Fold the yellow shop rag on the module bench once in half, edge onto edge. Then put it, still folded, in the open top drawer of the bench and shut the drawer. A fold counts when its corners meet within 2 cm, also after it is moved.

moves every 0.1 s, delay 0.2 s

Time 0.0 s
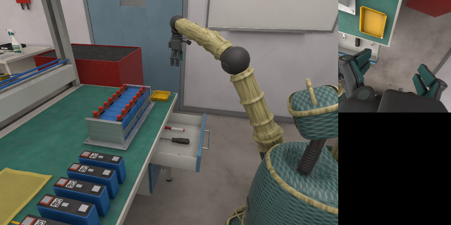C530 R512593563500600500522500598112e570560460

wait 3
Re499496499
hold
R500500499e499493497
Re499491497
Re499489497
Re499489497
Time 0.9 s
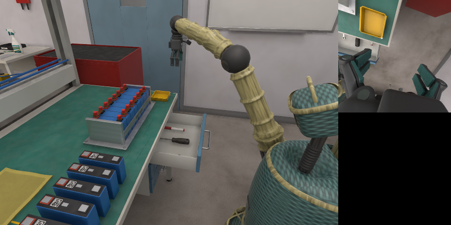C530 R512593563500600500522500598112e570558460

Re498488497
Re498486496
Re497485496
Re497484496
Re497483496
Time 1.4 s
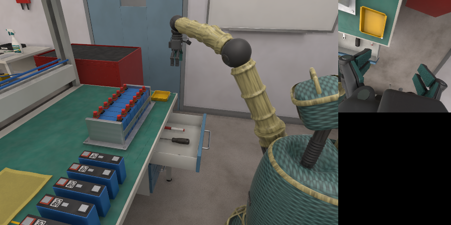C530 R512593563500600500522500598112e569551458

Re497482497
Re497482497
Re497482497
Re497482497
R500500500e497482498
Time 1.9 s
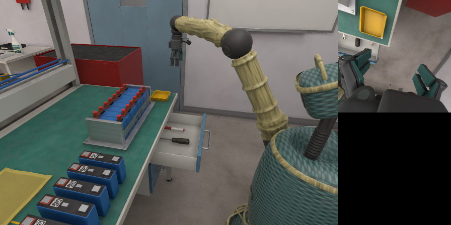C530 R512593563500600500522500598112e567542456

Re496482498
Re496481498
Re496481498
Re496481499
Re496481499
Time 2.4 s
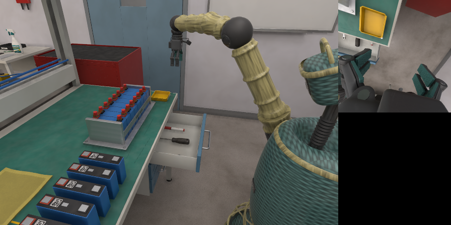C530 R512594563500600500522500598112e565532455

Re496481499
Re496482499
Re496483500
Re496483500
Re496483500
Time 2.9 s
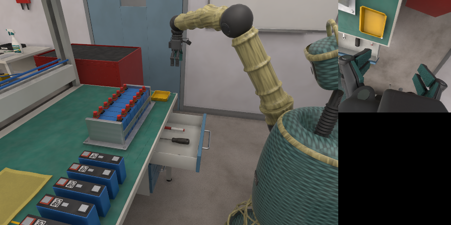C530 R512594563500600500522500598112e563522455

Re496483500
R500499499e496483501
Re496483501
Re495483501
Re495483502
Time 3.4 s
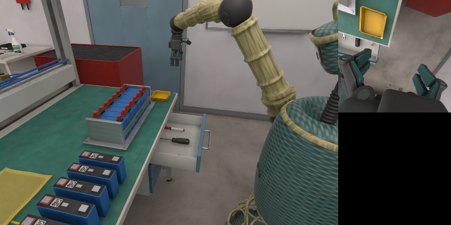C530 R512593563500600500522500598112e561513455

Re495483502
Re496486502
Re497488502
Re497490501
Re497491501
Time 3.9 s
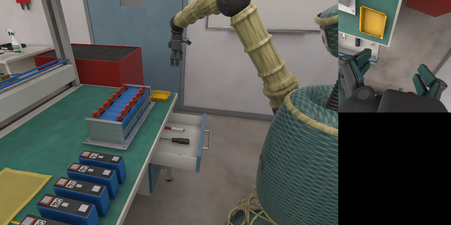C530 R512593563500600500522500598112e558504456

R500499499
Re499494501
hold
R500498500e499495501
hold
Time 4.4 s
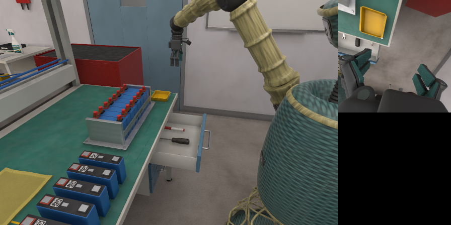C530 R512594562500600500522500598112e557500457

hold
hold
hold
R495497493500501500500
R489495484500502501493
R482493473499504501500
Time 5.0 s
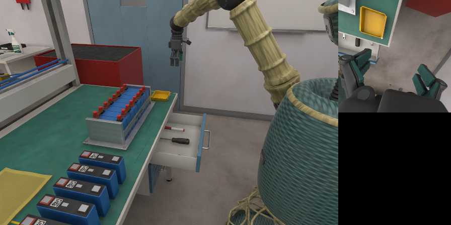C530 R512593563500600500522500598112e556498457

R476491464498505501489e494501472
R472490459498506501500e492502467
R470490456498507502494e494502466
R471489456498507502500e496503467
R471489456498506502494e499502471
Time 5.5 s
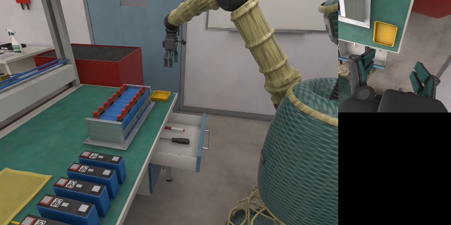C530 R502590547499600498530502595099e554499445

R469490456498506502500e508495480
R470491456497507502495e515490488
R471491457497507502500e518487494
R470493456498506502496e517488497
R469494456498506502500e517489499
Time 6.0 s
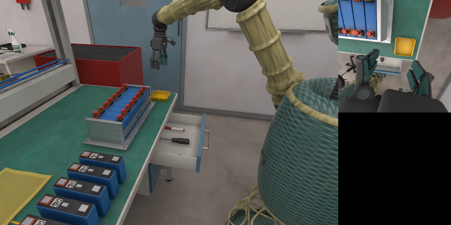C530 R485585523495600495542506591082e556498431

R470496455497507502495e510494495
R470497456497507502500e507496495
R469499456498507502497e505497496
R470500456498506503500e505497499
R470501456497506503496e503498500
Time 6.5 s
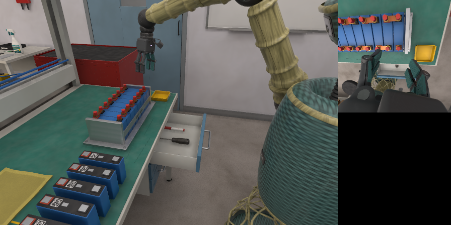C530 R469582499492599493553511584073e562494428

R470502456497507502500e501499503
R469502456498507502496e500500505
R469502456498507502500e499500507
R470502456497507503497e496502505
R470503457497506503500e493504503
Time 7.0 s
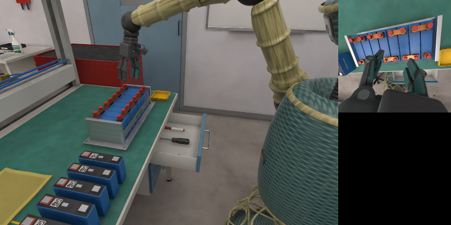C530 R452583474487599491563515576061e563493427

R469503456498506502496e491506502
R469502456498507502500e489507504
R470503456498507502496e488509502
R470503456498507502500e486510501
R469503456497507503497e484511499
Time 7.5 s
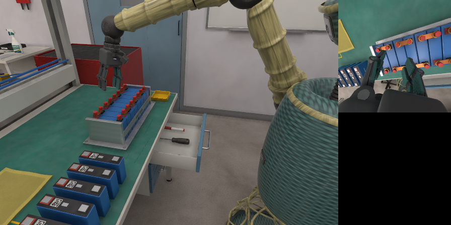C530 R435585450482598490572520567054e558496428

R469503456497506503500e483513500
R470503456498506502496e482515499
R470503457498507502500e480517498
R470504456498507502497e479520496
R470506457498506503500e478522496
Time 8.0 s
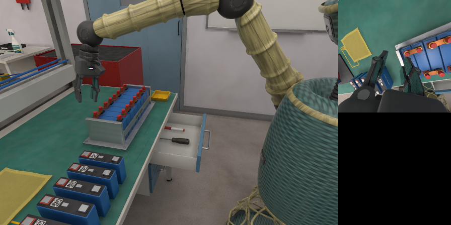C530 R419586426478597489579525557043e549503427

R470508457498506503497e477524496
R470510457497507502500e475527497
R470512457497507502497e473531495
R471515458498506502500e473535494
R472518459498506503500e473537490
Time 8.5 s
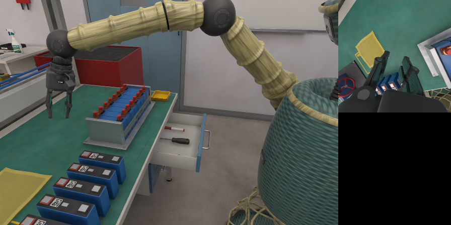C530 R402590402473596489585529545037e536517425

R472519461498506503500e474541488
R475519464499505502497e476542487
R481515473499504502500e481535490
R488510482499503502500e487524495
R495504492e493512498
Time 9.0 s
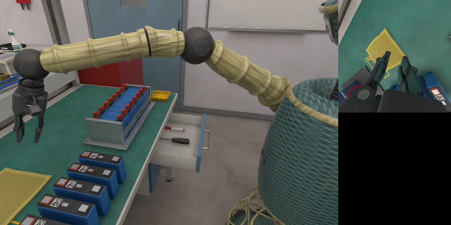C530 R387599380469595489588533534030e521539419

R498501498
hold
hold
R496507499499500501500
R490516496499500502500
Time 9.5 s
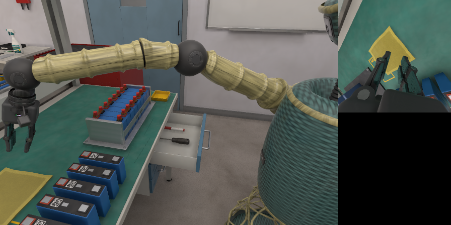C530 R384602375468594489589534531031e518546417

R482528493498500504500
R477536491497500507500
R477541491498500507500
R479540492498500505500
R485536494499500503500e490533501
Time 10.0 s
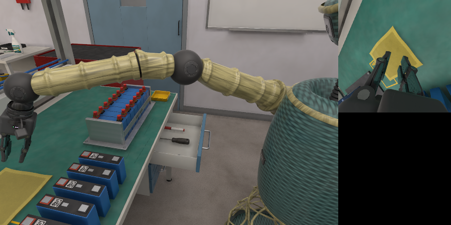C530 R377613372462591486586540530031e514555416

R491529497
R496519499
R500514498500500501500
R501508499
hold
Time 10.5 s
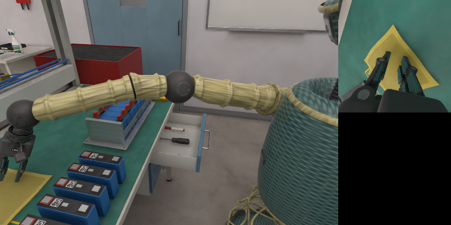C530 R370629370458589485584545530031e509571415

hold
R500500500
hold
R500502500
R500505500
R500506500
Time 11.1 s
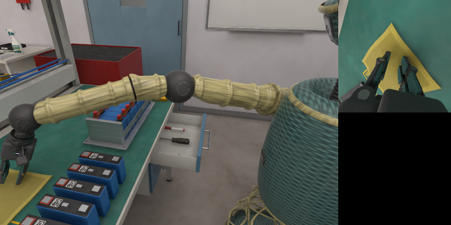C530 R370632370457589485584545530031e509570415

R500505500
R500500500
hold
R500500500
hold
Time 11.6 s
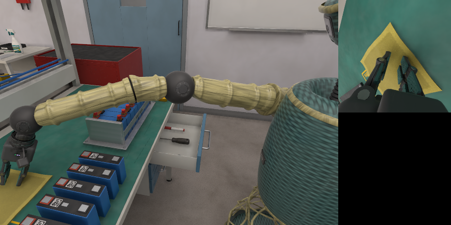C530 R370634370457589485584545530030e509571415

hold
hold
R501502504
R501504510500500499500
R501503522501501497500
R502504534502501495500
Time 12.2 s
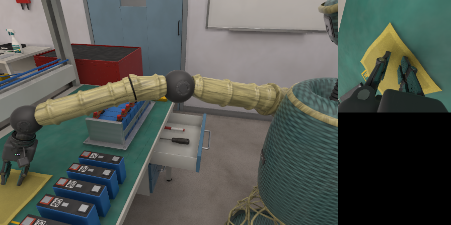C530 R370634371457589485584545530030e509570416

R503504544502501494500
R503504548502501493500
R504504549502501493500
R505504548502501493500
R506503549503502493500
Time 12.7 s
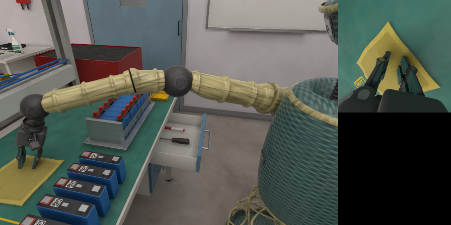C530 R371634389465593488588537529030e508569425

R507504549503502494500
R508504549502501495500
R509503549501500495500
R510504549501500496500
R510504548502500497500e504489531
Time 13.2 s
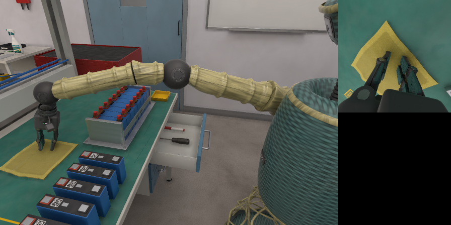C530 R375635417476597492593525528030e507567437

R511503548501500497500
R510504548501500497500
R510504548501500497500
R511504548501500497500
R511504549501500498500
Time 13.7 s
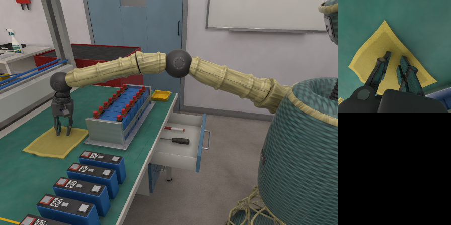C530 R380635440481598494594520529029e510561453

R511503548501500498500
R510503548
R510504548501500499500
R511504548501500499500
R510504544501500498500
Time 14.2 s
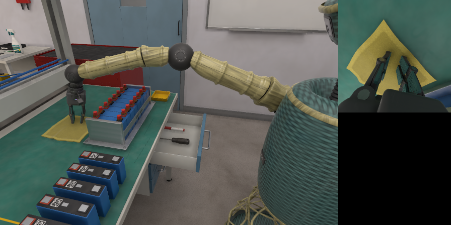C530 R386635468485599495594516529029e513558467

R508504536e505504521
R505503525
R503499513501497500500
R501493505501494500500
R501487502502489499500
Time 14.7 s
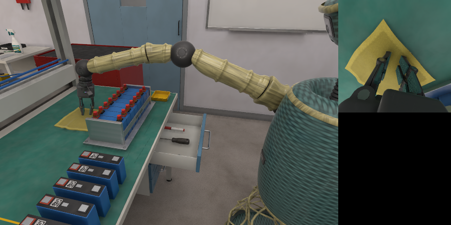C530 R390635486487599495595514529029e516558478

R501482503502485499500
R502483503502483499500
R503486504503483499500
R504490505503482499500
R504491506502482499503
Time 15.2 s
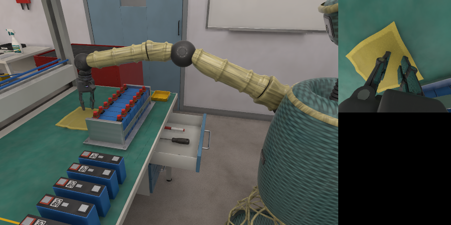C530 R391629488489599496586512549031e517557478

R504491506502482499500
R504492506503482499500
R503492505503482498500
R504492505503482498500
R504492506503482499500
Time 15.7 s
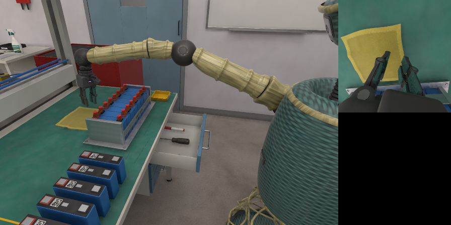C530 R393623492492600497562507578034e517557480

R504492507502482499500
R504492506502483499503
R503494505502484499500
R503494504502488499500
R502495503501492499500
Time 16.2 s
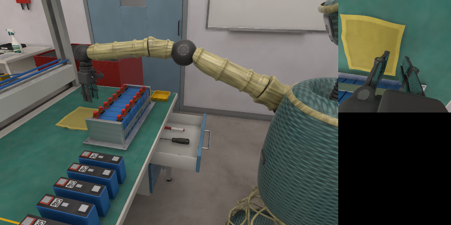C530 R395620495495600500532502595037e518557481

hold
hold
hold
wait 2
R500506500
R499515501500500499500
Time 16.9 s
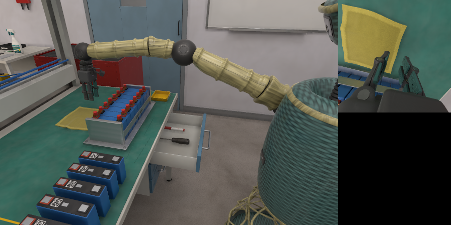C530 R396618496496600500522501597037e518557481

R498525503500500498500
R498532504500500497500
R499529503
R499523501500500499500
R500516500
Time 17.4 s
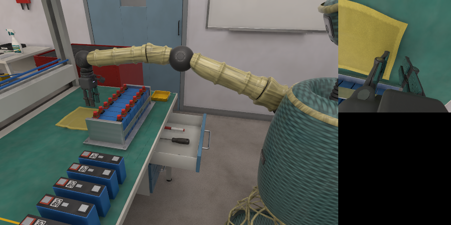C530 R395630497499600500522500597037e515563480

R500513499500500500490
R499507498
R499502496501500500480
R499503495
R499503494500500500492
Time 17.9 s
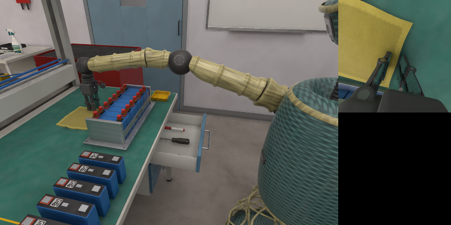C530 R395636497499600500522500597023e514568481

R499503493500500500492e498503501
R498503493
R499503496500500500495
hold
R500503499
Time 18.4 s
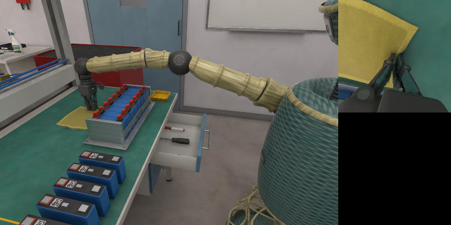C530 R394636494499600500523500597004e514568480

hold
R500502498
R499495494501500499500
R497487489502500499500
R494481477503500499500
R493480466505500499500
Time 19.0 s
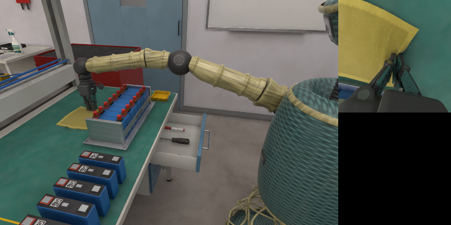C530 R394636493500600500523500597004e513568479

R491486459506500499500
R490493457507500499500
R490499456507500500500
R490502456507500501500
R492506459507499501500
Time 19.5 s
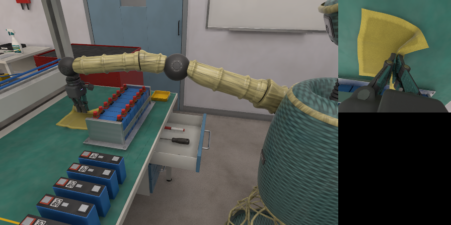C530 R389628473501599511523489597004e509568464

R492512464507499501500
R493514472505500501500
R496512481
R498506491501500501500
R500502498
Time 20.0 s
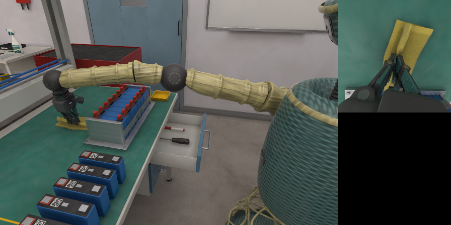C530 R385632455500598521522479595004e506574447

hold
R500500500
hold
hold
R500500500500500500512
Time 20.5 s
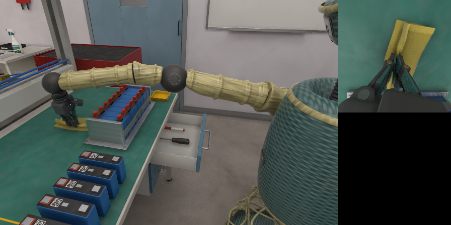C530 R385634452499598522522479595004e506574446

hold
hold
hold
R500499499500500500512
R500496498
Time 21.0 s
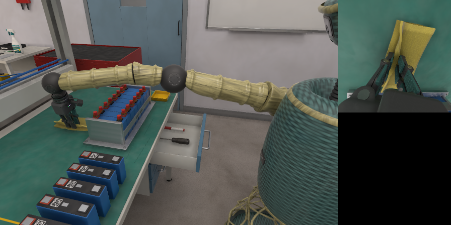C530 R385634452499598522522479595016e505574446

R500492496500500500509
R500486496497500500500
R502481499494500501518
R507476509490500501500
R513470517487500501515
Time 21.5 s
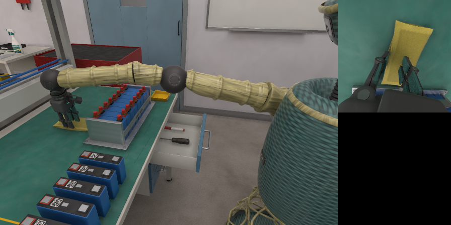C530 R385630451499598519522482596039e505575445

R513475518488500501500
R510485515492500501500
R505494507496499501500
hold
hold
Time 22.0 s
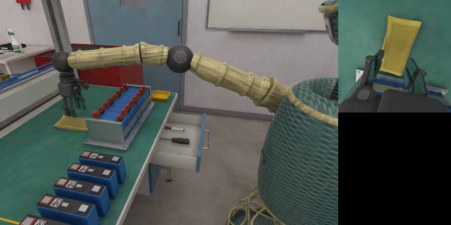C530 R390619459497600502522499597062e512558459

hold
hold
hold
R500499501
hold
hold
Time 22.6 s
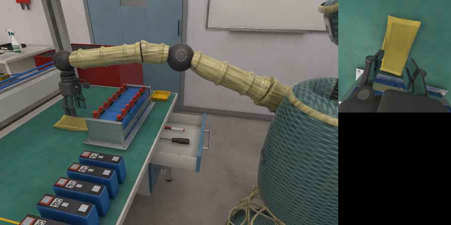C530 R390618459496600501522500598062e512557461

R501500500
hold
R500500501500500500496
R498506502500500499500
R496513503500500498488
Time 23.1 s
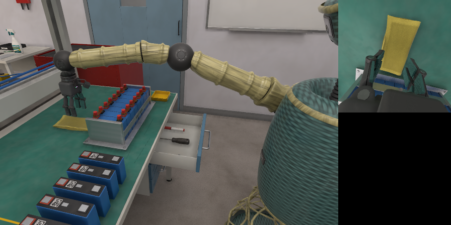C530 R390618459496600501522500598062e513556461

R494524506499499498500
R493529508499498498497
R495528507
R496524503500499499500
R499516501
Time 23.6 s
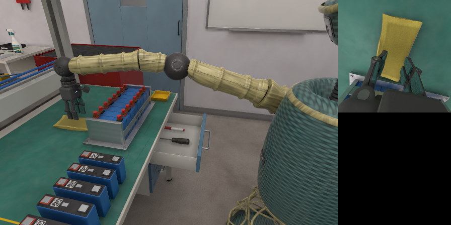C530 R388627462500600500520500598046e508568460

R500513500500500500490
R501506500
R502504499500500500490
R500504499
R499504500500500500490
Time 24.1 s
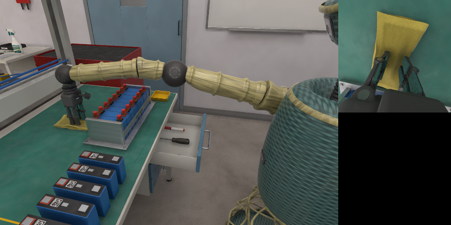C530 R387635463500600499520501598036e507574460

R500504500500500500490
R502504499500500500491
R500505499500500499491
R498505500500500499494
R498506500500500500495
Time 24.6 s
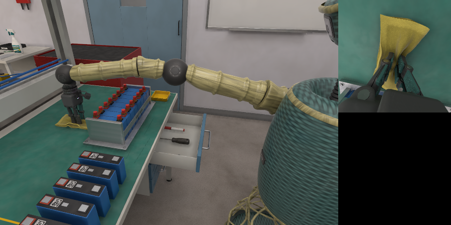C530 R387635463500600499520501598015e508572460

R500505500500500500495
R500505500500500500495
hold
hold
hold
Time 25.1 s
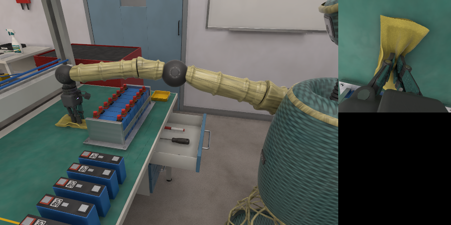C530 R387635463500600499520501598009e507574460

hold
R500496499
R501485498501500501500
R501468496501500503500e507475505
R502452494501501504500
R502446494501501504500
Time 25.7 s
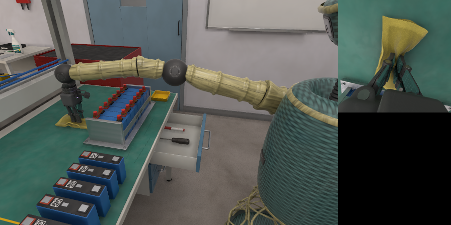C530 R387633463499600500520500598009e508571460

R502446493500501504500
R503444494500501504500
R505444494501501504500
R511447494501501504500
R520451494500501503500
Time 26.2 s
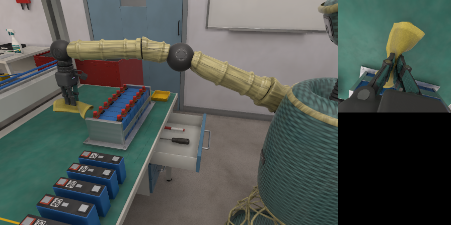C530 R388605459491600502521500598009e513555459

R533461496e534445518
R543474496499501499500e542443523
R551486497499500498500e545446525
R555493497499500497500e545453523
R556497497499500496500e543461520
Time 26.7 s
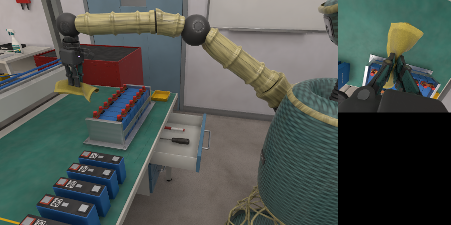C530 R399583457487599503522500597009e529528465

R556498498499500495500
R556499498498500495500
R556498498498500496500
R555498498499501496500e540476516
R555499498499501496500
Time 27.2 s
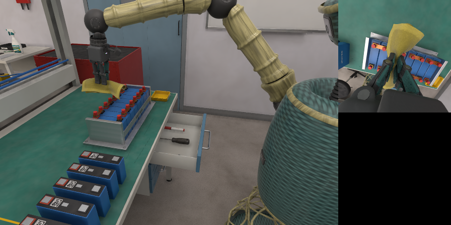C530 R432580456492600502522500598009e554505476

R555499498499500496500
R556498498499500495500
R556498498499500495500e540486514
R555500498499500496500e540488515
R555504498499500496500e538490513
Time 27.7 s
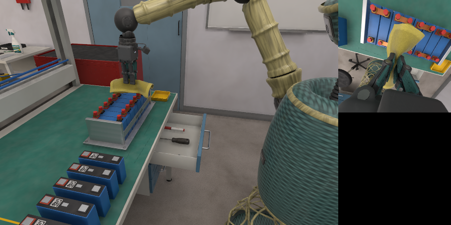C530 R462579455498600500522500597009e577493483

R554508497499500495500
R551517496499500495500
R547526496498501495500
R541534496498501495500e513501511
R535540495499500495500e504504510
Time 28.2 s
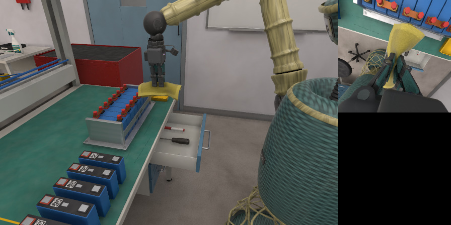C530 R490582454504600499522500598009e599487489

R529546495499500495500e495505506
R525548494499500495500e489505504
R523547494499500496500e485505503
R521545495499500497500e484505502
R516535496499500498500e486505501
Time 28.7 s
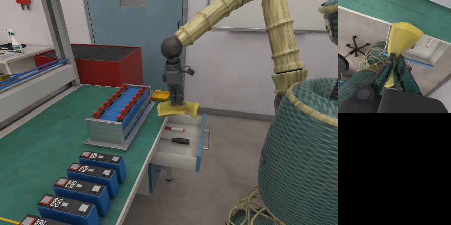C530 R511606451513599497522500597009e600488493

R511523497499500498500e490504501
R506511498e494503501
Re498501500
R500500500
R500500500500501500500
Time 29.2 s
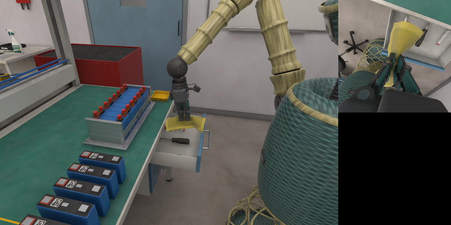C530 R519622449517598496522500598009e594491494

hold
hold
hold
hold
hold
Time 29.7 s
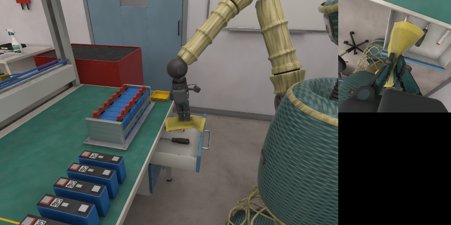C530 R519622449517598496523500597009e594490494

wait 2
R500508500
R499518500500500499500
R498531500500500498500e474511500
R497541500499500497500e465515501
R492545502e461518498
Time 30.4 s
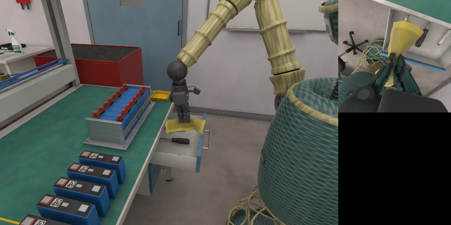C530 R519626449518598496522500597009e591491493

R486544504501500501500e461518496
R480540505501500504500e464517493
R477535505501500506500e469513489
R483535503502501508500e474509484
R492537502502501510500e477505477
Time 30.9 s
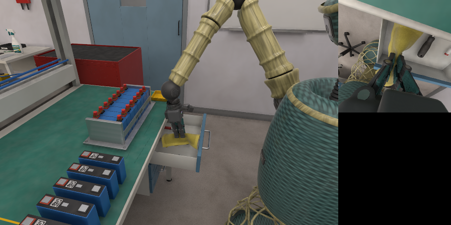C530 R513649451519598496522500598009e570501492

R498537502502500511500e478503471
R499534504502500510500e478504471
R503528511498500508500
R507521520495500505500
R510517526495500503500
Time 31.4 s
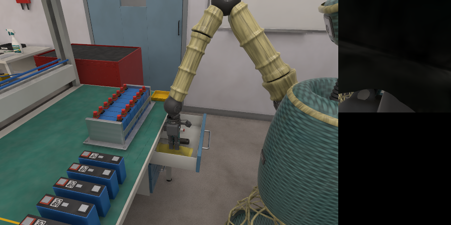C530 R508668452505600499522500597009e556505480

R510514526496500501500
R508510522
R507508518500501500515
R504505510
R501501504500500500524
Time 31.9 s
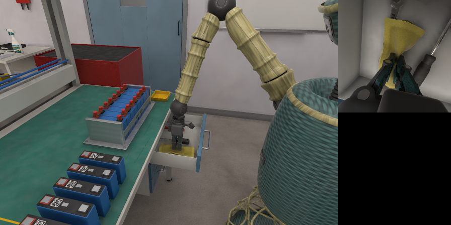C530 R512679465498600492522508597009e556511493

R501499502
R501499502500500500515
R500498501
R500494500
R500487499502500500500
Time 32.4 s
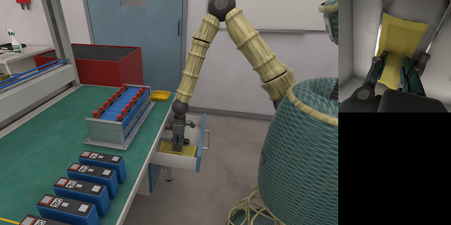C530 R514680468498600492523509597050e557512495

R501479499504500499504
R504466497505500499500e523476487
R509457496505500499500e535470487
R517454495504500499503e543470491
R521457493
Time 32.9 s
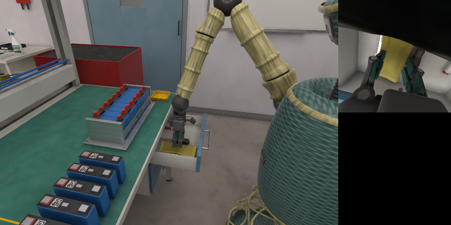C530 R514670468499600496523504597054e564504491

R518467494
R513479496
R506490498
R502497499
hold
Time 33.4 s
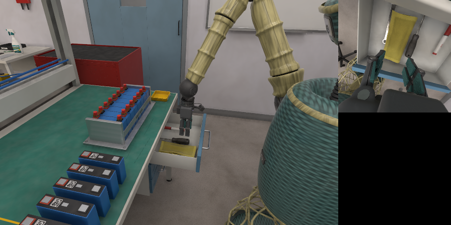C530 R523651465499600500523500597057e585492489

hold
hold
hold
R500500499
R500500498
hold
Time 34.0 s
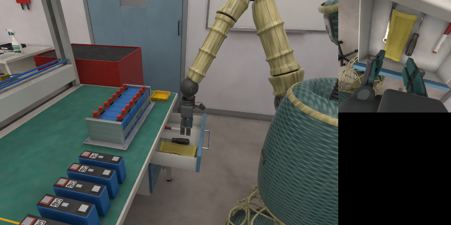C530 R524650465500600500523500597057e586492489

hold
hold
R506500505499500500497
R513500512498500501489
R522500522497500502500
R529500529496500503492e541505538
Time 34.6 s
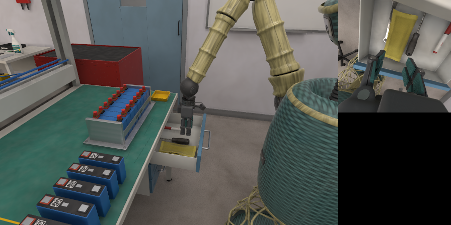C530 R525650465500600500523500597055e587492490

R535500534495500503500e552509546
R536500536494500502491e557511544
R529500528496500501500e548511533
R522500520497500501500e535507518
R519500517498500501500e513488485
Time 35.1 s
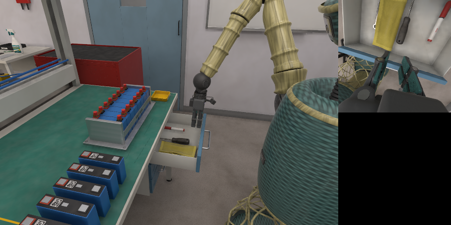C530 R540650481495599490522511597030e610495510

R518499517498500501491e493473457
R518499518498500501500e485473451
R518499519498500501500e487480461
R520500521498500501500e491487472
R521501521497500501492e495492482
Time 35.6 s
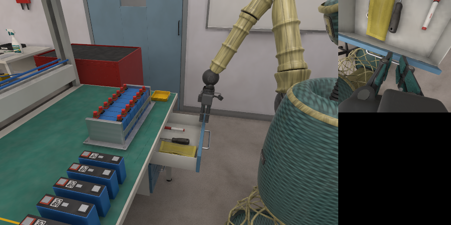C530 R551650491492598484522517596020e617489502

R526504525496500502500e500498495
R529511528495500503500e502505511
R521526521495500503500e500517534
R510538512496500502500e497529550
R503543504496500501500e493536554
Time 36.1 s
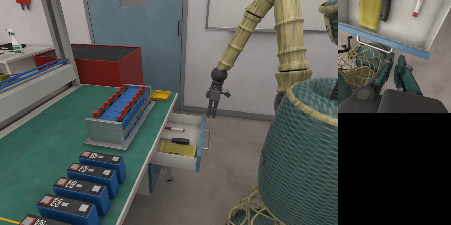C530 R565652505488597477522525594012e617487498

R499540500496500502503e492536549
R493532500498501503503e496532540
R486522502500501504497e502526531
R482511503501502505500e505518520
R477504504502502507500e507512514
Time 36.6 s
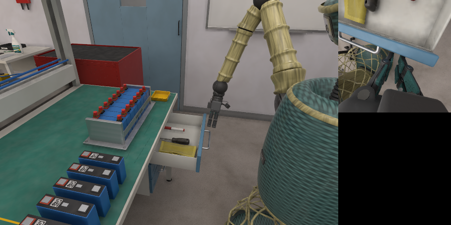C530 R566673508483594470521534592015e615505524

R467502508503503509500
R458503510504504511500
R453503510505505513500
R452503510506505513500
R451503510506504513500
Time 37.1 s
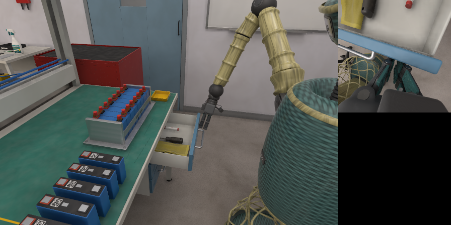C530 R552676511470592474521533592009e618514534

R450503510506504514500
R451503510505505514500
R451503510505505514500
R452503511505504513500
R456502510505504512500
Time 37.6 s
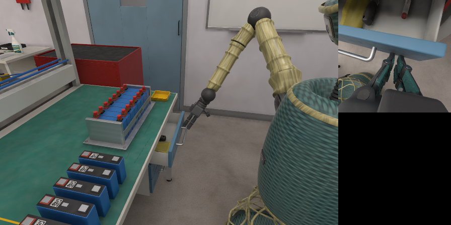C530 R528678516447583486521529593010e621530547

R464502508504503509500e497534517
R474501506503502507500e498525512
R486500504e498513506
Re499504502
hold
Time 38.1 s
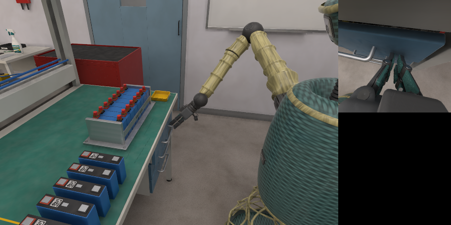C530 R508680520431573495521526594010e620548558

hold
R496499501
R494499502
R491499502
R490499503
R491499502
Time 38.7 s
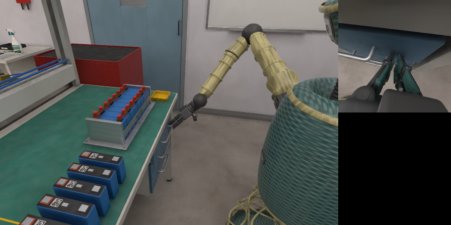C530 R507680520431572495521526594010e620549558

R491499502
R491499503
R491499503
R491499503
R492499502
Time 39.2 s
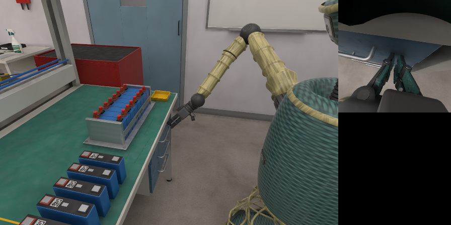C530 R504680521431572495521526594010e617549558

R490499503
R499500500500500500500
hold
R500500500
R499499500
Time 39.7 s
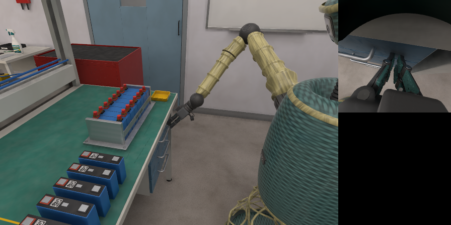C530 R503680521431572495521526594010e616549557

hold
hold
R500498500501500501508
R505495499
R512492496500501500525
R522487493
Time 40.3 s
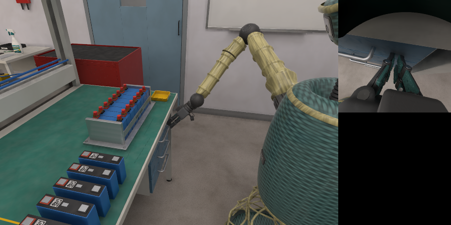C530 R503680521430572496521526594013e616549558

R529483491500500500523
R533481491
R532483492500500500514
R525487493
R517491495
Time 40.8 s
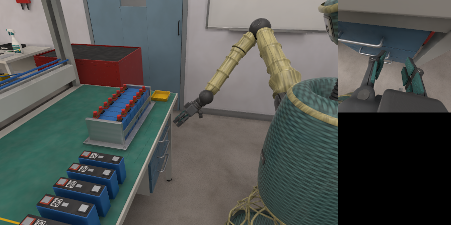C530 R517672518430572496521526594056e629542555

R508495498
hold
hold
hold
hold
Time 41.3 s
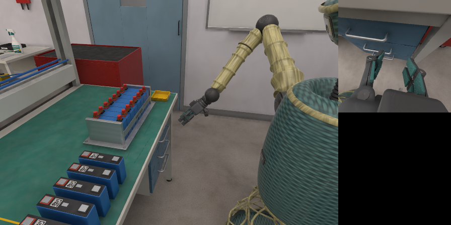C530 R524668516430572496522526594060e636538553

R500500499
hold
hold
hold
hold
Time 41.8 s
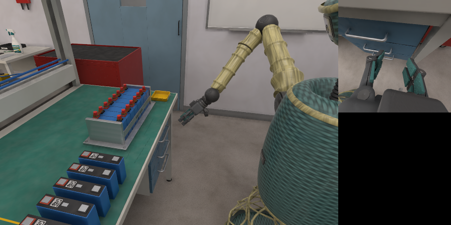C530 R524669516430572496522526594060e636538553

hold
hold
hold
hold
hold
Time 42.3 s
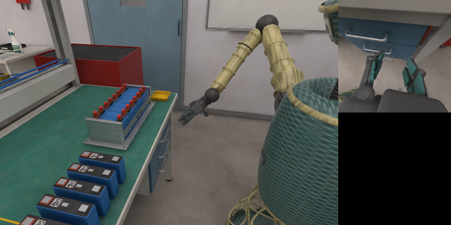C530 R524668516430572496522526594060e636538553

done
